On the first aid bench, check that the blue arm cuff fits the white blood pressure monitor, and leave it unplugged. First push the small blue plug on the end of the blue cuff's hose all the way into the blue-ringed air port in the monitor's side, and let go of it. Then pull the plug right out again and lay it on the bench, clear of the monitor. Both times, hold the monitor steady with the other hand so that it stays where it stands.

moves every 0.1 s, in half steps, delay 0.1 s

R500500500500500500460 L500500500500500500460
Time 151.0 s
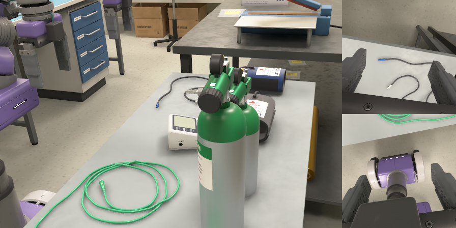C527 R431571453500600500465500406094e358497448 L457578561500600500535500594094e388495575

R502502500500498500460 L502502498500502500460
R504504498500494498460 L506508497500508500460
R510506499498490498460 L513518492500516500460
R518510498498482496468 L520528486500524500469
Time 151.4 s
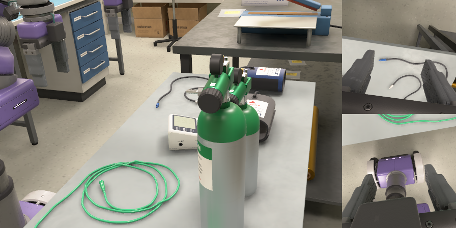C527 R432572452501600500468500405068e358497448 L458579560500600500539500592064e388495574

R524516499499476494500 L524534483500530500500
R527520497497472494500 L526538481500534500500
R528520499497470492500 L529540479500536500500
R528520499497470492500 L531540480500538500500
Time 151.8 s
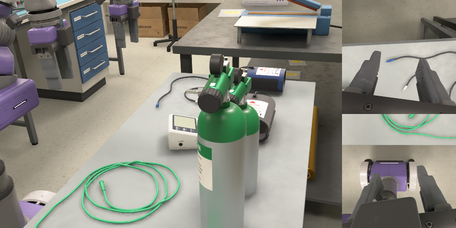C527 R437576452505600499486499401054e361499448 L463587556500600500559500581054e395499572

R529520497497470492500 L529540479500538500500
R531518498497470492500 L528540481500536498500
R529520497497470492500 L528540481500536498500
R528520499497470492500 L529540479500536500500
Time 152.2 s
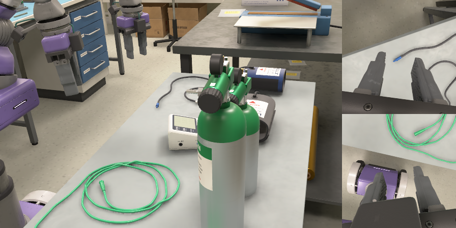C527 R443580452511599498509497400044e364501447 L470596552500600500579500561040e404504570

R528518499497470494500 L531540480500536500500
R529520497497470494500 L529540479498536500500
R528520499497470492500 L526540481498536500500
R526520501497470492500 L526542483500536498500
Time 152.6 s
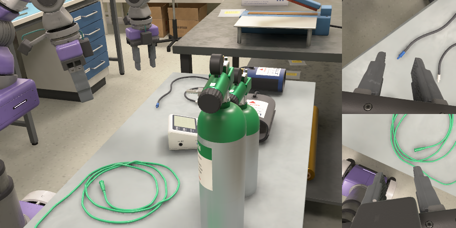C527 R450584452517599499531494405044e368504445 L476604548499600500593501537040e412511568

R522520499497470492500 L524546485500536498500
R518524500499470492500 L520548486500536500500
R516524500499472494500 L516546488500536500500
R514520500497474494500 L513544490500532498500
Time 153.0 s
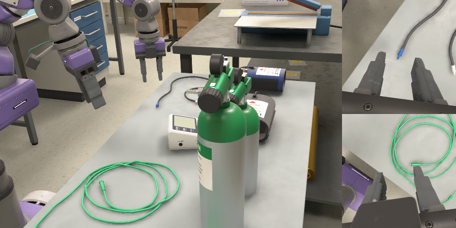C527 R455590452523597503554490416044e371508442 L481616544499600500600501506040e420520566

R510514501499480494500 L511536493500526498500
R506510501498488496500 L507524495500518500500
R502506500500494498500 L504512497
R500502500500498500500 L502504500500502500500
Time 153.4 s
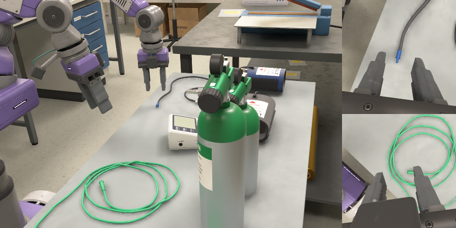C527 R456592452526597504562487422044e372509441 L483621543500600500600500492040e423524565

hold
hold
L500502500500500500483
L500512500
L500526498
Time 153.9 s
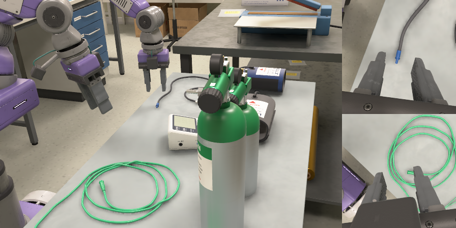C527 R456592452525597504562487423044e372509441 L483622543500600500600500492040e423524565

L500542498
L500552498
L500544498
L500530498
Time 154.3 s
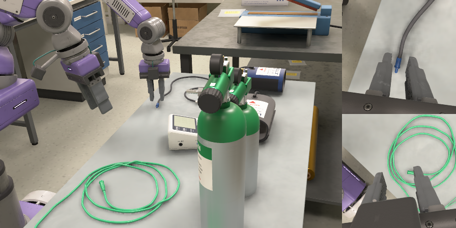C527 R456592452525597504562487422044e372509441 L483631543499600500600501492023e426529565

L500520500498502498500
L500516500
L500508500500500500500
hold
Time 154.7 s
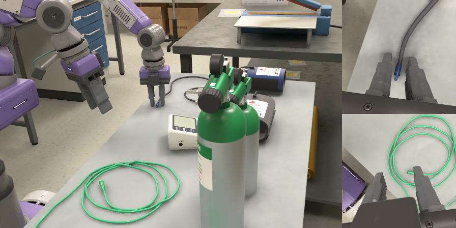C527 R456592452525597504562487422044e372509441 L483635542500600499600500491023e427532564

L500502500500500500477
hold
hold
hold
hold
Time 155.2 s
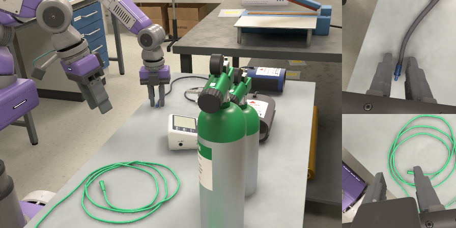C527 R456592452525597504562487422044e372509441 L483635542500600500600500491015e427532564

hold
hold
hold
L502492498
L499480494500502500500
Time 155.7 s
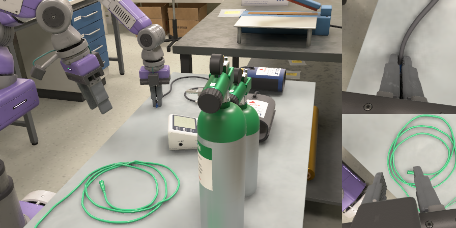C527 R456592452525597504562487422044e372509441 L483635542500600500600500491007e427532564

L488478468500508500500
L477486441500516500500
L471494420500522500500
L467498409500526500500
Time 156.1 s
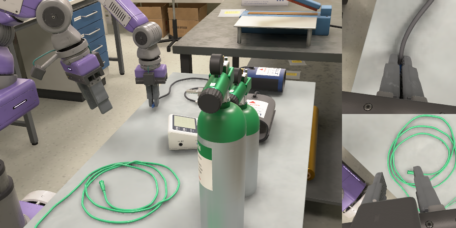C527 R456592452525597504562487422044e372509441 L480632534500600500599500483007e426529562

L465500407500526500500
L465500407500526500500
L466500415500524500500
L470502428500520500500
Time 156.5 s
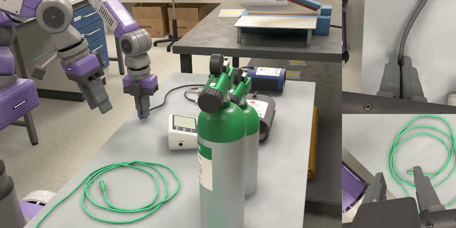C527 R456592452525597504562487422044e372509441 L472632513500600500593500464007e426527552

L482508449500514502500
L489514473500508502500
L495518489
L498518498
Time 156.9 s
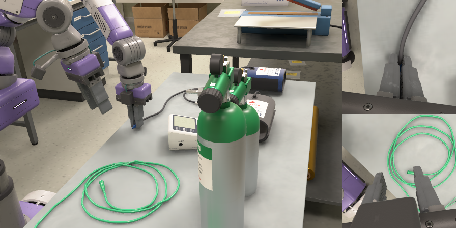C527 R456592452525597504562487422044e372509441 L469634504499600500590501455007e426529545

L502510500
hold
L502502500
hold
L500502500500500498537
hold
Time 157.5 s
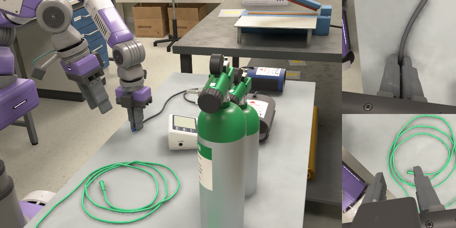C527 R456592452525597504562487422044e372509441 L469635504499600500590500456007e427530545

hold
hold
hold
L500502502
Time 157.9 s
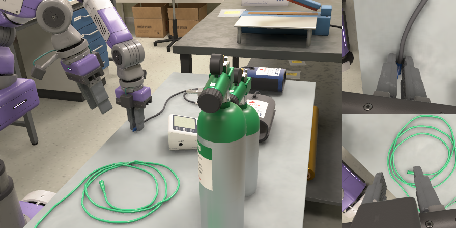C527 R456592452525597504562487422044e372509441 L469635504500600500590500456019e427530544

hold
hold
hold
hold
R503506508500498502496 L500490502
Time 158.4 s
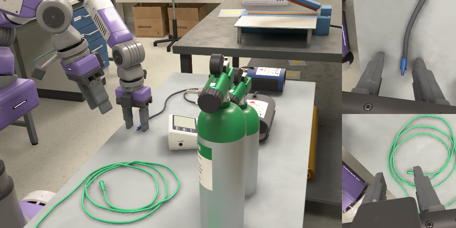C527 R456592452525597504562487422044e372509441 L469635504500600500590500456044e427530545

R506512521498496504500 L500472502500502500500
R509522541497492506500 L509446507496504498500
R513532558495488507500 L518430516495506495500
R517540573495484509500 L538430533487512490500
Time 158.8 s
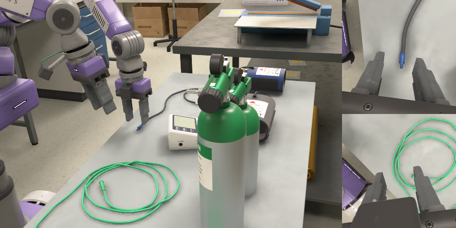C527 R458596458522597504566488426039e375511443 L470627505501600498589498454044e425526547

R518544581493482511500 L555438549482518486460
R520546583492482513500 L564442558478520481460
R518546583492484513500 L564440558478522481460
R518546583495484511500 L562440556478522481500
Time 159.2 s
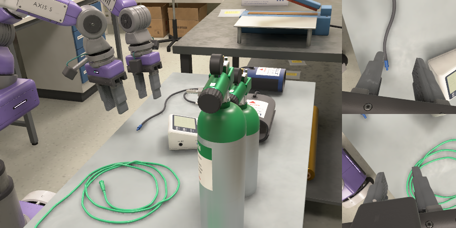C527 R462605475512599501576491435040e386518453 L482613516512598484581481444044e421520561

R518546583495482511500 L562442556478522481500
R518550581492482513500 L558446553478520483471
R519552577493482511500 L553452549482518486500
R516554564495484511500 L538466535487512488500
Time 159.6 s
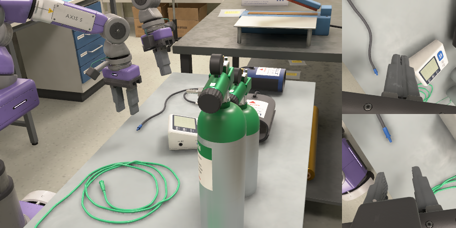C527 R466616493503600497584496446040e397531467 L494601528520592466567462437000e419521576

R514552550495486509500 L522478519491508493500
R510540533497490506500 L509490507
R506526521498494504500
hold
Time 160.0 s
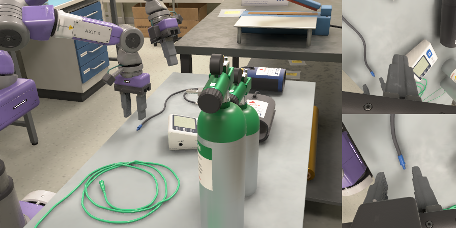C527 R468626503497600494589500454040e403546479 L499597532522589460562456436000e418524581

R500504502
L500500500
hold
R502500500500498500484
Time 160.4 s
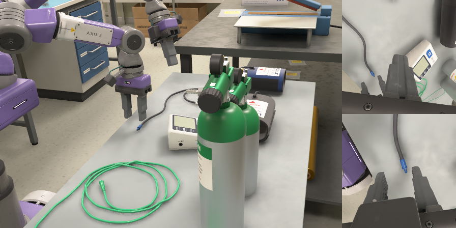C527 R468627504496600493589500455040e403549481 L499597532522589460562456436000e418524581

R506506503500496500500
R509514507500492500500
R513522512502488500500
R516528514502486500500
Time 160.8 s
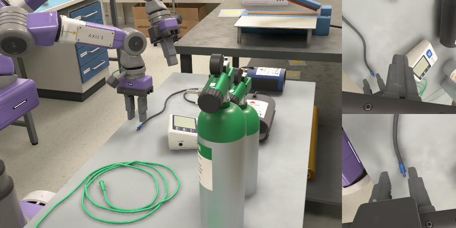C527 R470629505497600493591500459023e403551483 L499597532522589460562456436000e418524581

R513528510500490500500
R505522505500494500500
R504516502
R502514500
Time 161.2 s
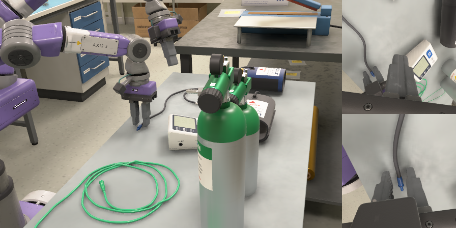C527 R472634506497600494594501465024e404560487 L499597532522589460562456436000e418524581

R500510500
hold
hold
R500502500500500500476
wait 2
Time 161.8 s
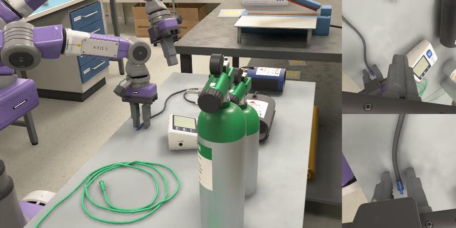C527 R472635506497600494594500465023e404562487 L499597532522589460562456436000e418524581

hold
hold
hold
hold
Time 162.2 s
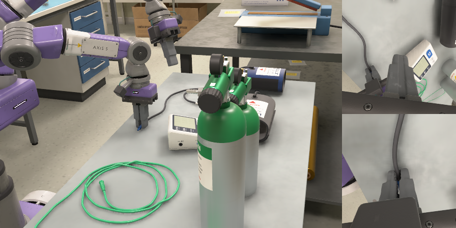C527 R472635506497600494594500465007e404562487 L499597532522589460562456436000e418524581

hold
R498490500
R498478500498502500500
R500460496498510498500
R503448492498518498500
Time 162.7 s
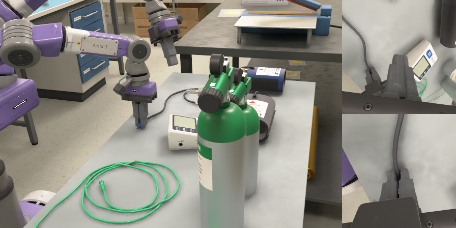C527 R472633506497600493594500465007e404560486 L499597532522589460562456436000e418524581

R503440488500526496500
R504436486500534496500
R504436482502536496500
R504442482503536494500
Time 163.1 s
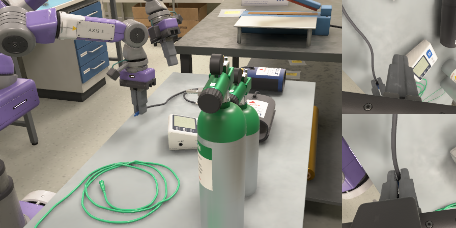C527 R473621504499600493585497448007e403551484 L499597532522589460562456436000e418524581

R509450479503536492500
R511456477503534492500
R511460477503534492500
R513460477503536492500
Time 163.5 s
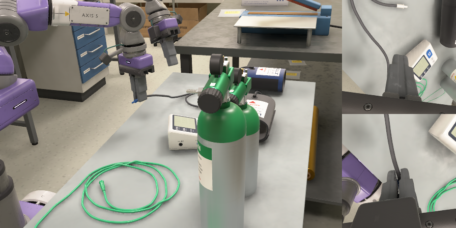C527 R474609500503600495568495427007e402543480 L499597532522589460562456436000e418524581

R513462475505536491500
R513464475505534491500
R515468474505534491500
R519472476505534491500
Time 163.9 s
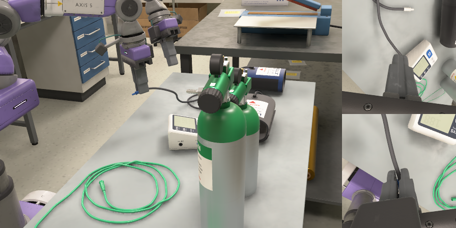C527 R477601494508600497546494411007e400537477 L499597532522589460562456436000e418524581

R519480476507534491500
R521486474509534489500
R523488475509534489500
R523490475509532489500
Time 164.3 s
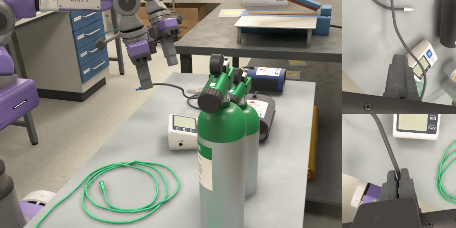C527 R481596489515599500521496402007e399535474 L499597532522589460562456436000e418524581

R523490477509532489500
R523490475509534489500
R523490475509534489500
R523494475509532489500
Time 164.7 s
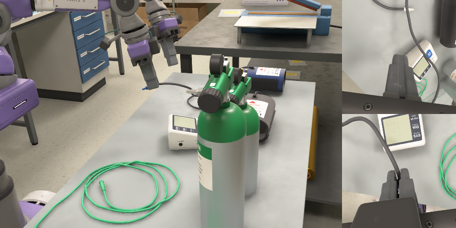C527 R486594484523597502495503400007e399534471 L499597532522589460562456436000e418524581

R525500477511532489500
R525504477513532490500
R525508475514532488500
R525510477516530488500
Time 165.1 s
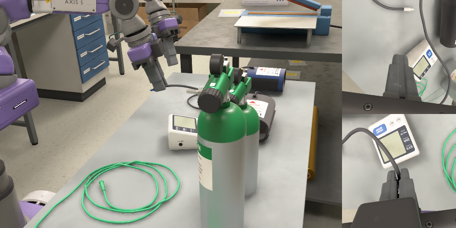C527 R492594478531595503472513405007e399535468 L499597532522589460562456436000e418524581

R525510479515530490500
R527512477515532490500
R527512477516532488500
R525512475516530488500 L500500498
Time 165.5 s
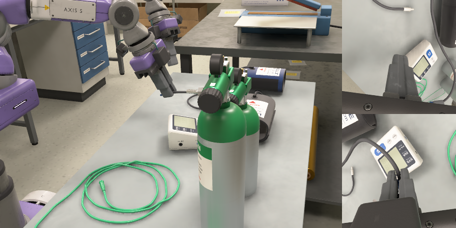C527 R497596473540592505452526416007e399536465 L499597532522589460562456436000e418524581

R523514477515530490500 L503504488498502498500
R523520479517530490500 L509508473495504495500
R522522481517528490500 L516516448491508491500
R521526480519528490500 L523520424487512488500
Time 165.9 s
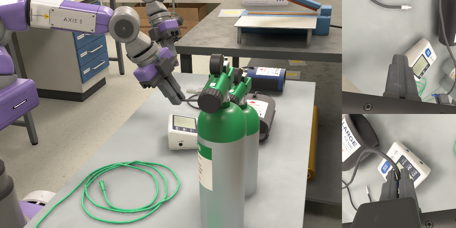C527 R502599468549587506437540433007e400538463 L500598529523588458561453436000e419525580

R521528480519528490500 L527526409484516486500
R521530480519526490500 L530528401482518486500
R521528480519526490500 L530528399482516484500
R521530480519528490500 L530530401482516484500
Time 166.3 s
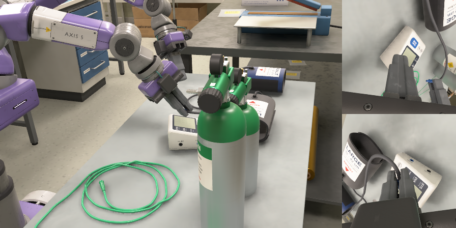C527 R507605464556582508428553454007e401542460 L505603510526580446548441435000e427535575

R518532484519526492500 L526540415485514488500
R516534488519524492500 L523554430489510491500
R514538488517522492500 L516558454
R509542489517522494500 L509552475
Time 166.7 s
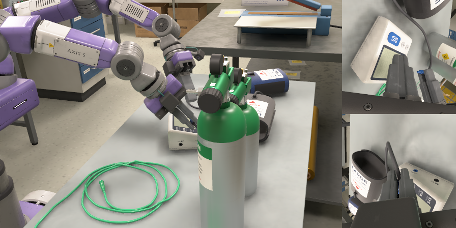C527 R511612461562578508425562477007e402547459 L511612491526571435536430438000e433551566

R509544493517520494500 L505538491
R509546495515518494500 L502524498
R506548499510512497500 L500516500
R502546502 L500512502
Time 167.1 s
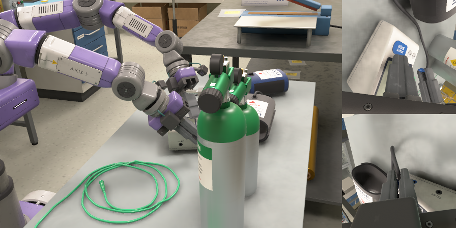C527 R513622459567574507426567497007e403554458 L513621488527571435535430438000e435558563

R502538504502502498500 L500516502
R502530504 L498522502
L498528502
R502506500 L498534504
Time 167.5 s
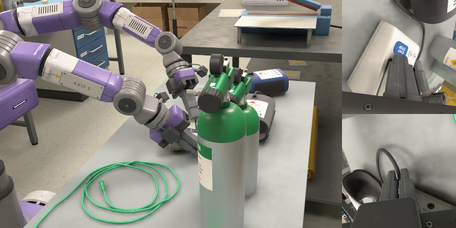C527 R513630460568573508427568501007e404560459 L513621488528570434535429439000e435558563

R502504498500500502500
hold
hold
hold
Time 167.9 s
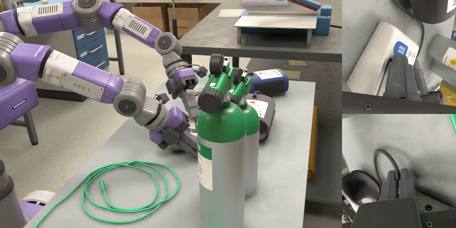C527 R513631460568573507427568501007e404561459 L513621488528569433535428440000e435559564

hold
hold
hold
R506504499
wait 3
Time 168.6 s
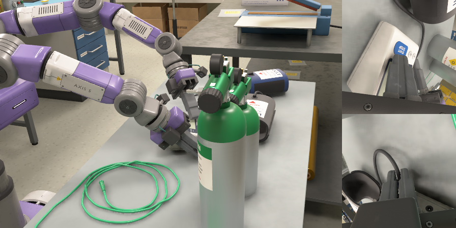C527 R513631460568573507427568501007e404562459 L513621488528569433535427441000e435559564

R504504500
R506506501500500502500
R506504503
R503502506
R503504508
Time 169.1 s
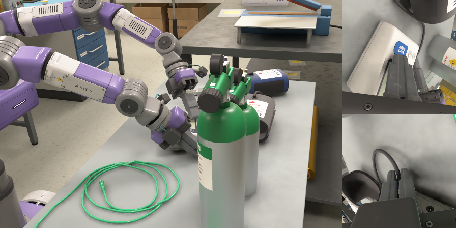C527 R514631460567574507426567501007e404563460 L513621488528569433535427441000e435559564

R503504508
hold
R503504506
hold
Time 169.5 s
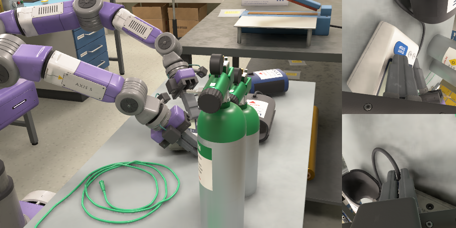C527 R514631461567574507426567501007e404562460 L513621488528569433535428440000e435559564

hold
R505504509 L496534502
R505504513502498500500 L496534500
R504504517 L496534498
R504504519 L497534496
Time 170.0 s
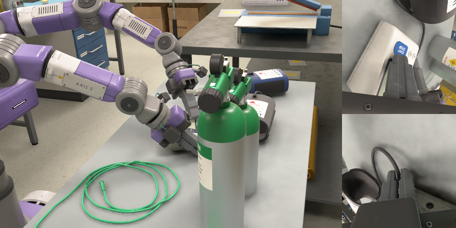C527 R514631462567574507426567500007e404562461 L513621488528569433535427440000e435559564

R504504521
R505504523
hold
R504504517504496500500
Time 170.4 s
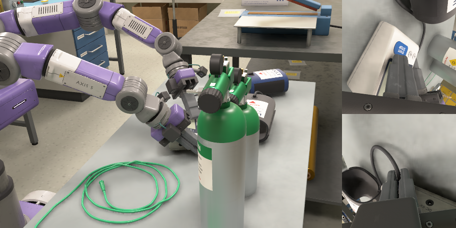C527 R514631463567574507426568500007e404562462 L513621488528569433535428440000e435559563

hold
hold
R503504506502500500500 L496534500
R504504500500500500516 L496534502
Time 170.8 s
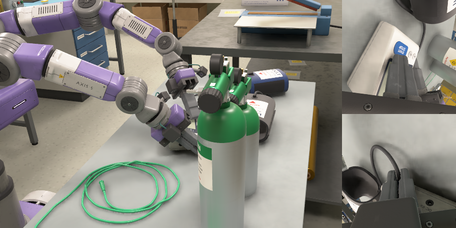C527 R514631463567573507426568500007e404562461 L513621488528569433535428440000e435559564

R504504498500500502500
L498534504
hold
hold
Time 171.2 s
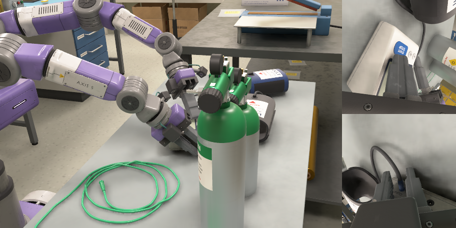C527 R514631463567574507426567500023e405562462 L513621488528569433535428440000e435559564

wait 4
R502506498
R502506498500500498500
hold
hold
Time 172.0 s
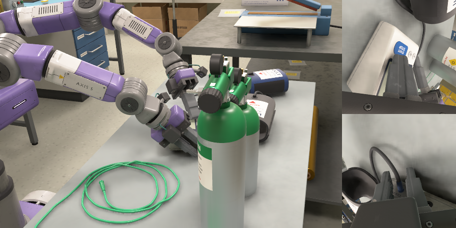C527 R514631463568573507427568500023e404562461 L513621488528569433535427441000e435559564

hold
R504504500500500502477
hold
hold
hold
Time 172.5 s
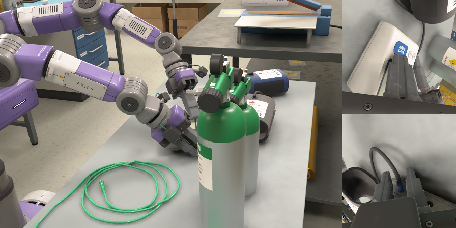C527 R514631463567574507426568500023e404562461 L513621488528569433535427441000e435559564

hold
R502504500
R502504498
R501504494 L497534506
R501502490
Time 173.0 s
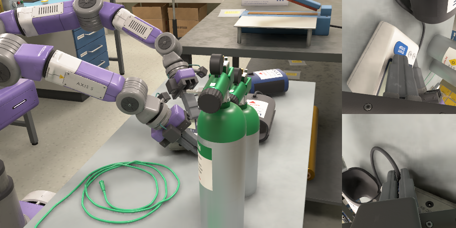C527 R514631463567573507426568500007e404562461 L513621488528569433535427441000e435559564

R500502486 L497534508
R500502480
R501502478
R501502478 L497534506
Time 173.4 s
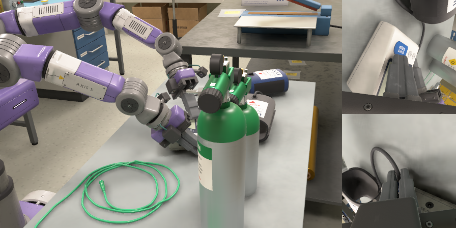C527 R514631462567573508426568501007e404562460 L513621488528568432535427441000e435559564

R500502482 L498534504
R503502492
hold
hold
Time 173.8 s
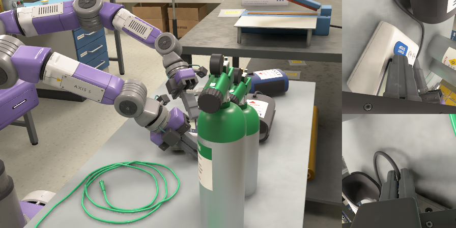C527 R513631459567574507426568500007e404563459 L513621488528568433535427441000e435559564

R502504498
hold
hold
R504490497 L498518502
R503476494 L500502500
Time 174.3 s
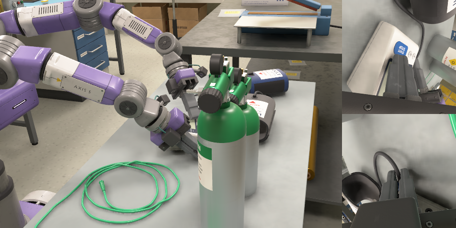C527 R513631459567574507426568500007e404563459 L513621488528568433535427441000e435559564

R500456496498498502500 L500492502
R496440498496494503500e493460491 L497478508
R492434501489486505500 L492452515
R488440503483480506500 L489438527502498500536
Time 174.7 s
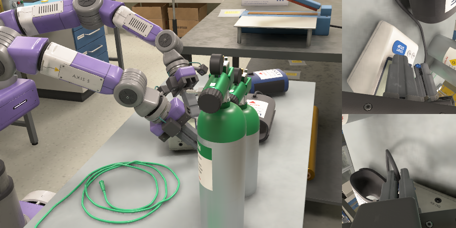C527 R514622458566575507425567498007e403556458 L512619489527570434535429439000e435556564

R483446510479476508500 L484440550507494505500
R480452512479474510500 L477450574511490509500
R478458513480472512500 L474460585514486514500
R478464513480472512500 L473470591516484514500
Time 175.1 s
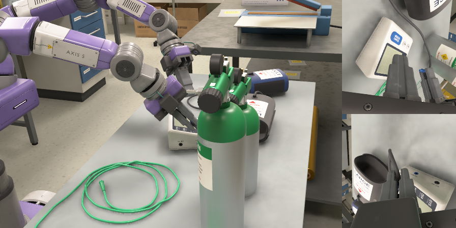C527 R510610459561579507424561475007e401547458 L509606499528574439540433437000e430543571

R476466515481472510500 L471472593516486514500
R476466515479472510500 L471472593516486516500
R474468515480472512500 L474474585514486514500
R474472515480472512500 L477478572513488512500
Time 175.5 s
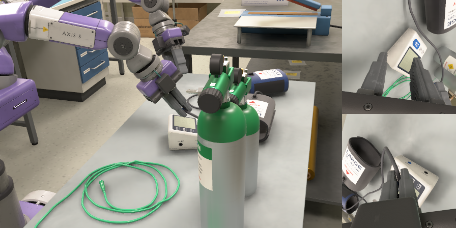C527 R505602462553585507428549451007e400541459 L502600519526584452554446435036e423529579

R474478517482470512500 L484486552509490509500
R472482519484470512500 L490492531507494505500
R472486517484470512500 L496498516504498502500
R470488517484470514500
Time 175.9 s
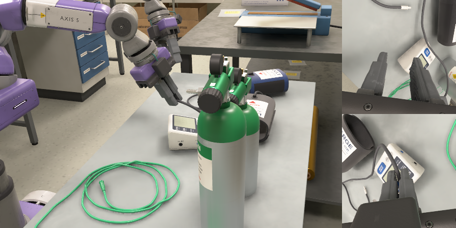C527 R499597466544590506438535430007e399537461 L499596531524588460562454436036e418523581

R470488517484470514500
R470488518486470512500
R470490518486468512500
R472494519486468512500
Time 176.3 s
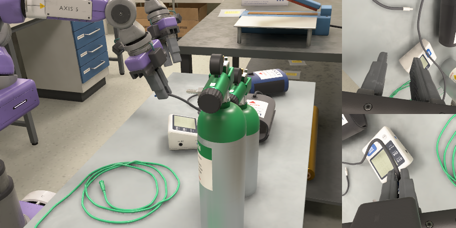C527 R492594470534594504453521414007e398534463 L499596532523589460562455436036e418523581

R474502519488468513500
R472508519490468513500
R471510521490468513500
R473512523490468513500
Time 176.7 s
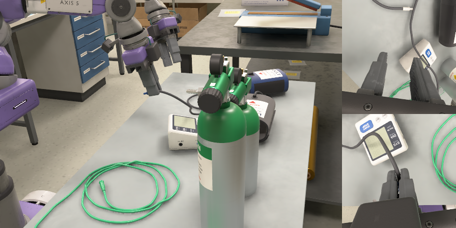C527 R486594474524597503475509404007e398533465 L499596532523589460562455436036e418523581

R473514523490468513500
R474514519490468513500
R474518519492466513500
R477524521493466511500
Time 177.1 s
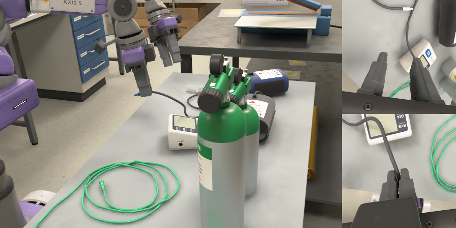C527 R480597478514599500498501400007e398533467 L499596532523589460562455436036e418523581

R481530524495466511500
R483538524495466511500
R483544522495466509500
R485544522497466510500
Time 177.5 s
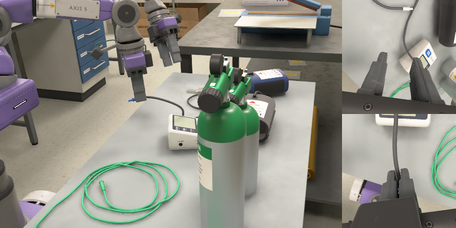C527 R476603483505600498525497403007e399536470 L499596532523589460562455436036e418523581

R485546522497466510500
R487552523497464508500
R491560521497464508500
R494568517497466508500
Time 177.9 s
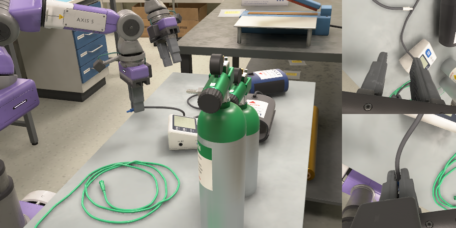C527 R473614488499600496549497413007e401541473 L499596532523589460562455436036e418523581

R496568516499466506500
R496566514499470506500
R497554508500480504500
R499542506500488502500
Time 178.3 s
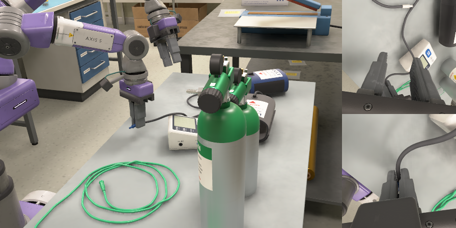C527 R471628492495600494570499428007e404552476 L499596532523589460562455436036e418523581

R500528502
R500520500
R500510500
R500504500
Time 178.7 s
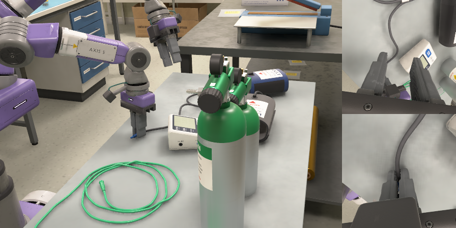C527 R471635492494600494573500432007e405557477 L499596532523589460562455436036e418523581

hold
hold
hold
R500504500500500500540
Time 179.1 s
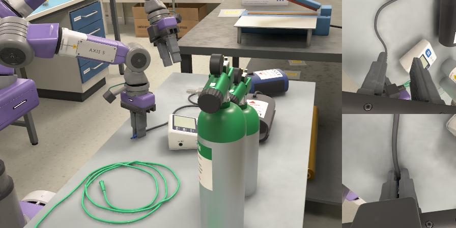C527 R471635492495600494573500432007e405556477 L498596532523589460562455436036e418523581

R500504500500500500540
R500504500500500500540
R500504500500500500540
R498504502500500500535
R495504505
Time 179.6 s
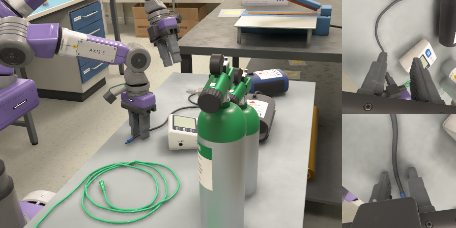C527 R472635491496600494573499432036e405556477 L499596531523589460562455436036e418523581

R495504505500500502500
hold
hold
R498494504
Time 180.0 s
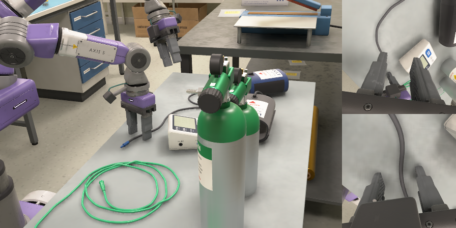C527 R472635492495600494573500432049e405556477 L499596531523589460562455436036e418523581

R498482504500500500531
R502458502505502495500
R502440500509504491500 L500498500
R502432500514506484500e482422449
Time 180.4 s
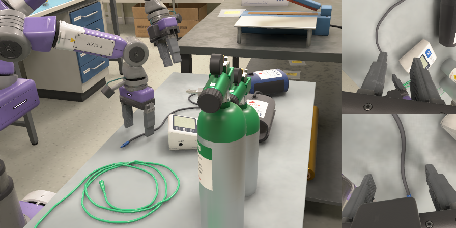C527 R471629493497600496573500431080e404552476 L499596532523589460562455436036e418523581

R502436502521506478500
R502438502523506477500
R502438500523508477500
R502438502523508477500
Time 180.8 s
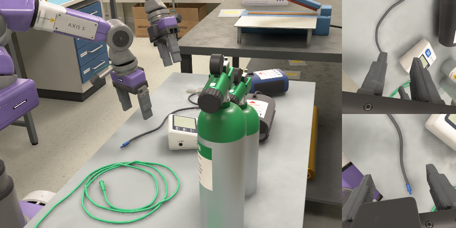C527 R472615493513599511569498428080e398535464 L499596532523589460562455436036e418523581

R502438502523508477500
R502442502523508479500
R502446500521506480500
R502460500516504484500
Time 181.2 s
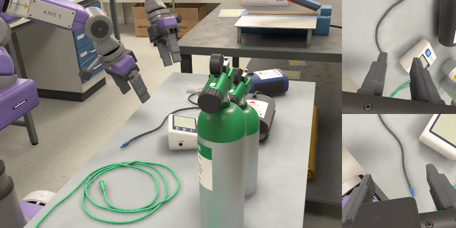C527 R472602493531592526564500424080e390523453 L499596532523589460562455436036e418523581

R502474500509502489500
R502488502504502497500
hold
R500500500500500500500
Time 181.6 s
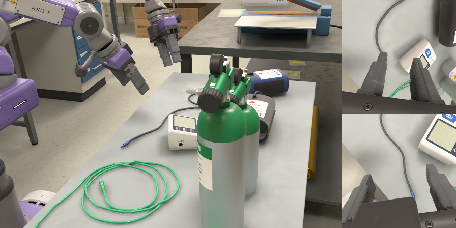C527 R473597494537588530563500422080e386519449 L499596532523589460562455436036e418523581

hold
hold
L500504500
Re496508498 L500510500e500512500
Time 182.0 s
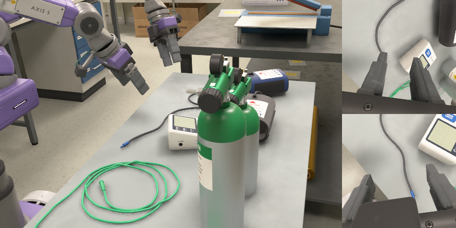C527 R473597493538588530563500422080e386519449 L499596532523589460562455436036e418523581

Re494514499 L500520500e500522500
R500498500e492518501 L500526500e500528500
Re492520501 L500530500e500530500
Re492524501 L500534500e500536500
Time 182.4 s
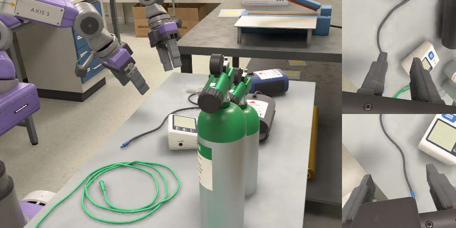C527 R472597493538588530563500422080e385522449 L499601532523589460562455436036e418527581

R500500500e490526501 L500538500e500538500
Re492528503 L500538500e500538500
Re492526503 L500536500e500536500
Re494524503 L500532500e500534500
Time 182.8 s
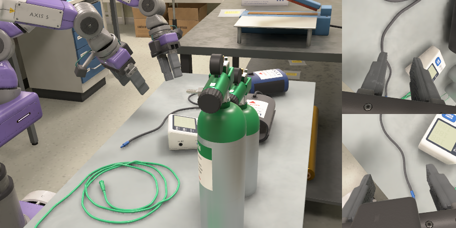C527 R472597493538588530563500422080e383527449 L499609532523589460562455436036e418535581

R500500500e494522501 L500528500e500528500
R500502500e496516502 L500520500e500522500
Re498510502 L500512500e500512500
hold
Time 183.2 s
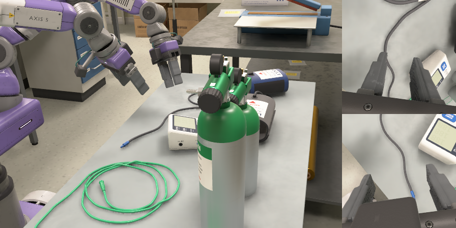C527 R472597493538588530563500422080e381532450 L499614531523589460562455436036e418542582

hold
L500500500500500500464
L506500499500496498500
L512500499499494494500
L524498499495488489500
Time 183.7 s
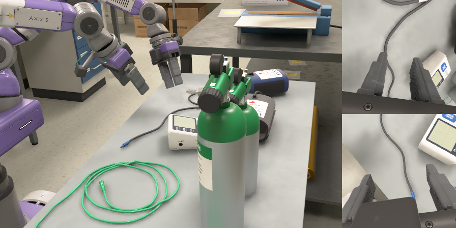C527 R472597494538588530563500422080e381532450 L500614531525588460563454437036e418542581

R500500500 L534496500494480483500
L543494497494478479500
L547492498493476477500
L547494498491474477500
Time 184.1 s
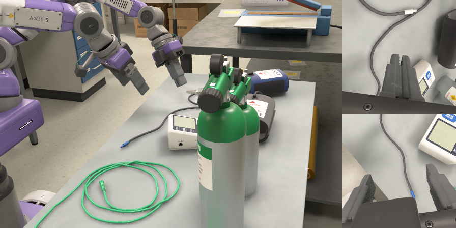C527 R472597493538588530563500422080e381532450 L506614531539584461564445446000e417541581

L546494500493474477500
L548494500493474477500
L552496500493474477500
L552500500492474479500
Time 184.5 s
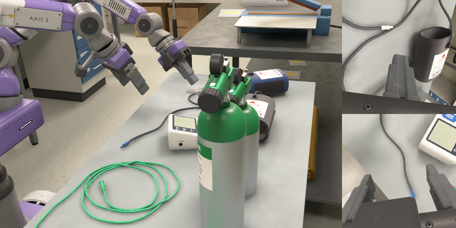C527 R472597493538588530563500422080e381532450 L517612531560573466562431462000e418539576

L554502501493474477500
L558504501493474477500
L560506501493474477500
L562510501493474477500
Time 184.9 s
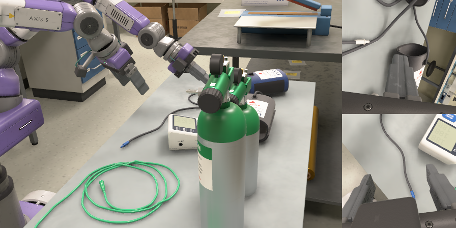C527 R472597493538588530563500422080e381532450 L528613531576560475556420478000e421540563

L564510502493474477500
L560508501495476477500
L552508500494478479500
L536506500496484485500
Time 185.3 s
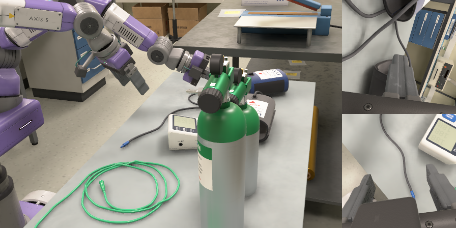C527 R472597493538588530563500422080e381532450 L542615532588545487544411492000e426549544

L522504501499490492500
L510502501500494496500
hold
hold
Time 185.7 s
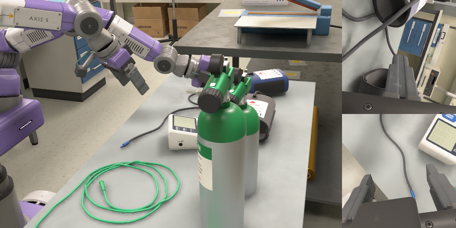C527 R472597493538588530563500422080e381532450 L547615532592538494538407497000e428556536

L500502500
L502502500
L512506501
L526514503498500498500
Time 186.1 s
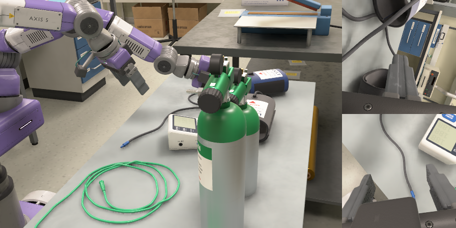C527 R472597493538588530563500422080e381532450 L548615531592538494538407497000e428556536

L544526505498500496500
L557534509500500496500
L555532513500500496500
L542524517
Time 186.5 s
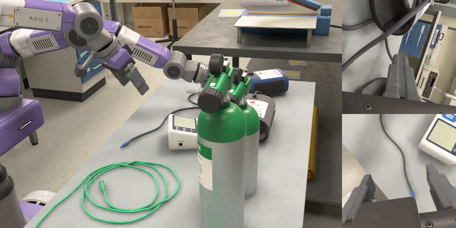C527 R472597493538588530563500422080e381532450 L556620533593536494536407498000e433570539

L523514525500498498500
L508506533
L502502534500498500500
L502500536
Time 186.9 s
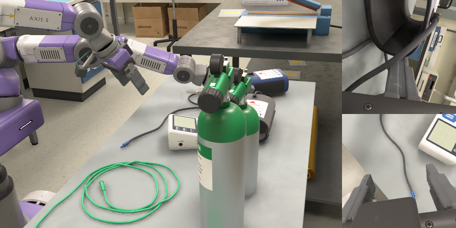C527 R472597493538588530563500422080e381532450 L562624538594535495535406498000e435583545

L502502534500498500500
L502502534
L500502530500498500500
L501500526
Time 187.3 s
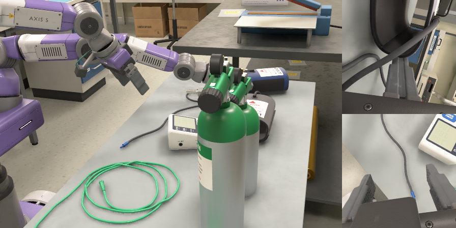C527 R472597493538588530563500422080e381532450 L563624545594535497535406498000e436583550

L500500514500498500500
L501500506
hold
hold
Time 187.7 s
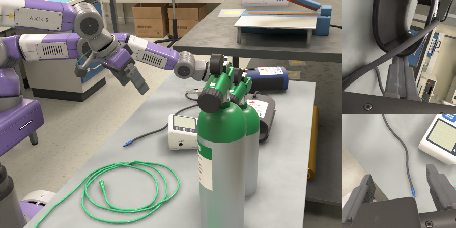C527 R472597494538588530563500422080e381532450 L563624549594535498535406499000e436583551

L497492492
L494480485
L485466478
L473458475500500504500
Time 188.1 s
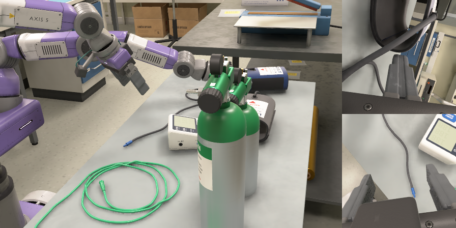C527 R473597493537588530563500422080e381532450 L562622547594535498535406499000e436579550

L450454480501502512500
L427458489502504520540
L410462491501504524500
L406462491501504524500
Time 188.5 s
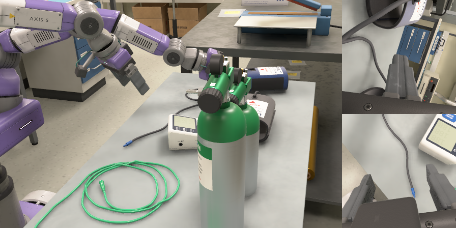C527 R473597493537588530563500422080e381532450 L552613543591542497542409498000e430557546

L406462491503506527500
L406462493503506527500
L412464493501504524500
L424468493502504520500
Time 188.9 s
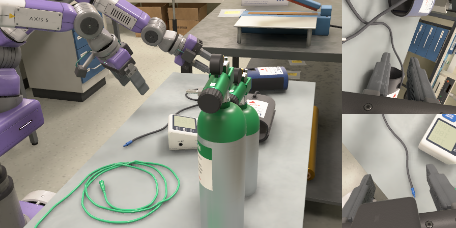C527 R472597494537588530563500422080e381532450 L531605541582557494557418495034e418534549

L446478494502502516500
L466488496501502510500
L486494498
L496498502500500502500
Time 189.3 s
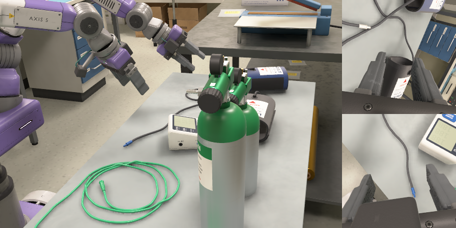C527 R472597493537588530563500422080e381532450 L518599540575566493566425494040e409525552

hold
hold
L502508502502500504460
L501518508501500510500
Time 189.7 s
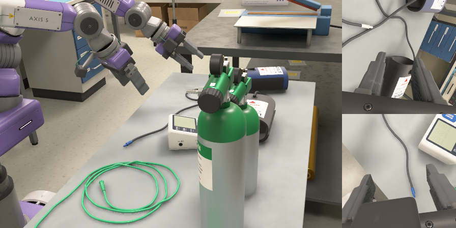C527 R472597493538588530563500422080e381532450 L518599540574567493567426494040e409525552

L500536516502500520500e521520511
L499550524503500529500
L497560526504502533500
L496564530504500535500
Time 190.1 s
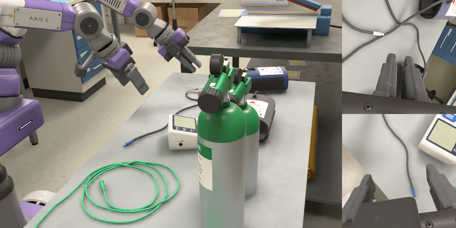C527 R472597493538588530563500422080e381532450 L518606543564577494576436493006e413529554

L496564532504500537500
L496564532504500537500
L496560530502500532500
L497556526503500529500
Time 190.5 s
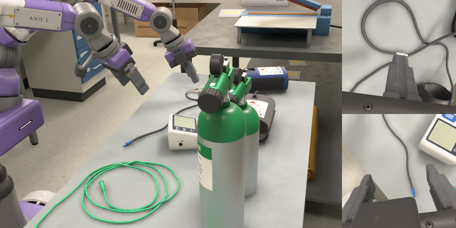C527 R472597493538588530563500422080e381532450 L517620550541591496591459491000e423541557

L496554518502500520500
L493550507501500510500
L485534504502500504500
L475518505
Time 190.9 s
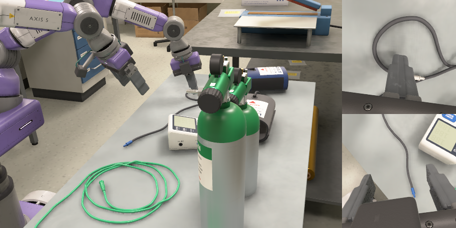C527 R473597493538588530563500422080e381532450 L516632554526597497596474491000e429553558

L469506506
L465502506
L467502506
L473500505
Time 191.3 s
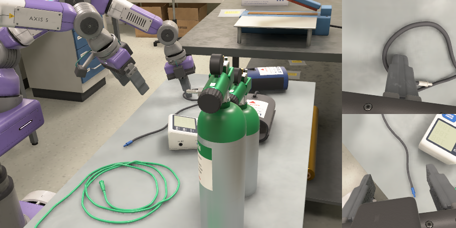C527 R472597493538588530563500422080e381532450 L510634555526597498596474491000e426547559

L486500502
hold
hold
hold
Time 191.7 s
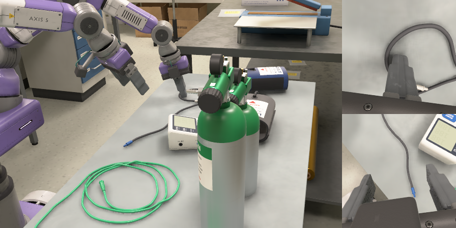C527 R472597493537588530563500422080e381532450 L506634556526597498596474491000e424544560

L506490501
L510476499500500500540
L506452497
L496430498
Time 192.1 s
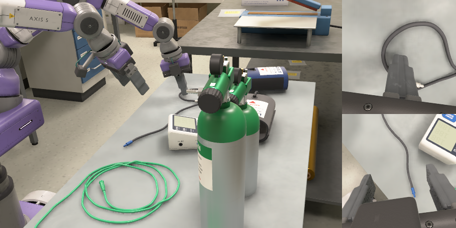C527 R473597494537588530563500422080e381532450 L507631556525597498596475491000e424544560

L488412499
L484404498
L486404496
L488414499
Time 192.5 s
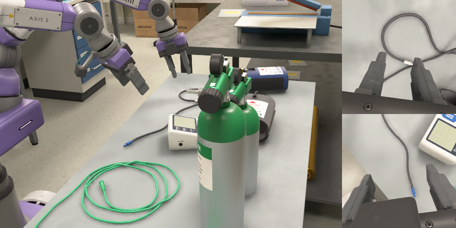C527 R472597493538588530563500422080e381532450 L505612555526597497596474491040e419536560

L490440499
L494464499
L498484500
L500494500
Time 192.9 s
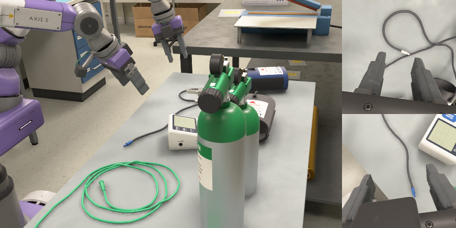C527 R472597493538588530563500422080e381532450 L503600555526597498596474491040e414531561

hold
hold
hold
hold
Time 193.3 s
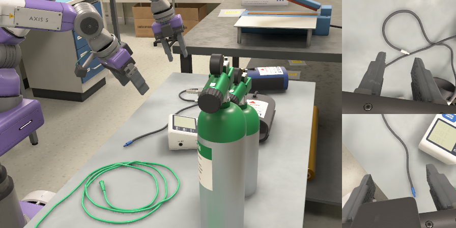C527 R472597493538588530563500422080e381532450 L503599555526597498596474491040e414530561

hold
hold
hold
hold
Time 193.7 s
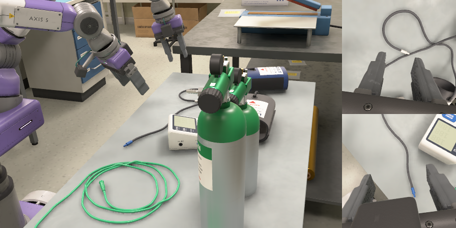C527 R472597493538588530563500422080e381532450 L503599555526597498596474491040e414531561

done
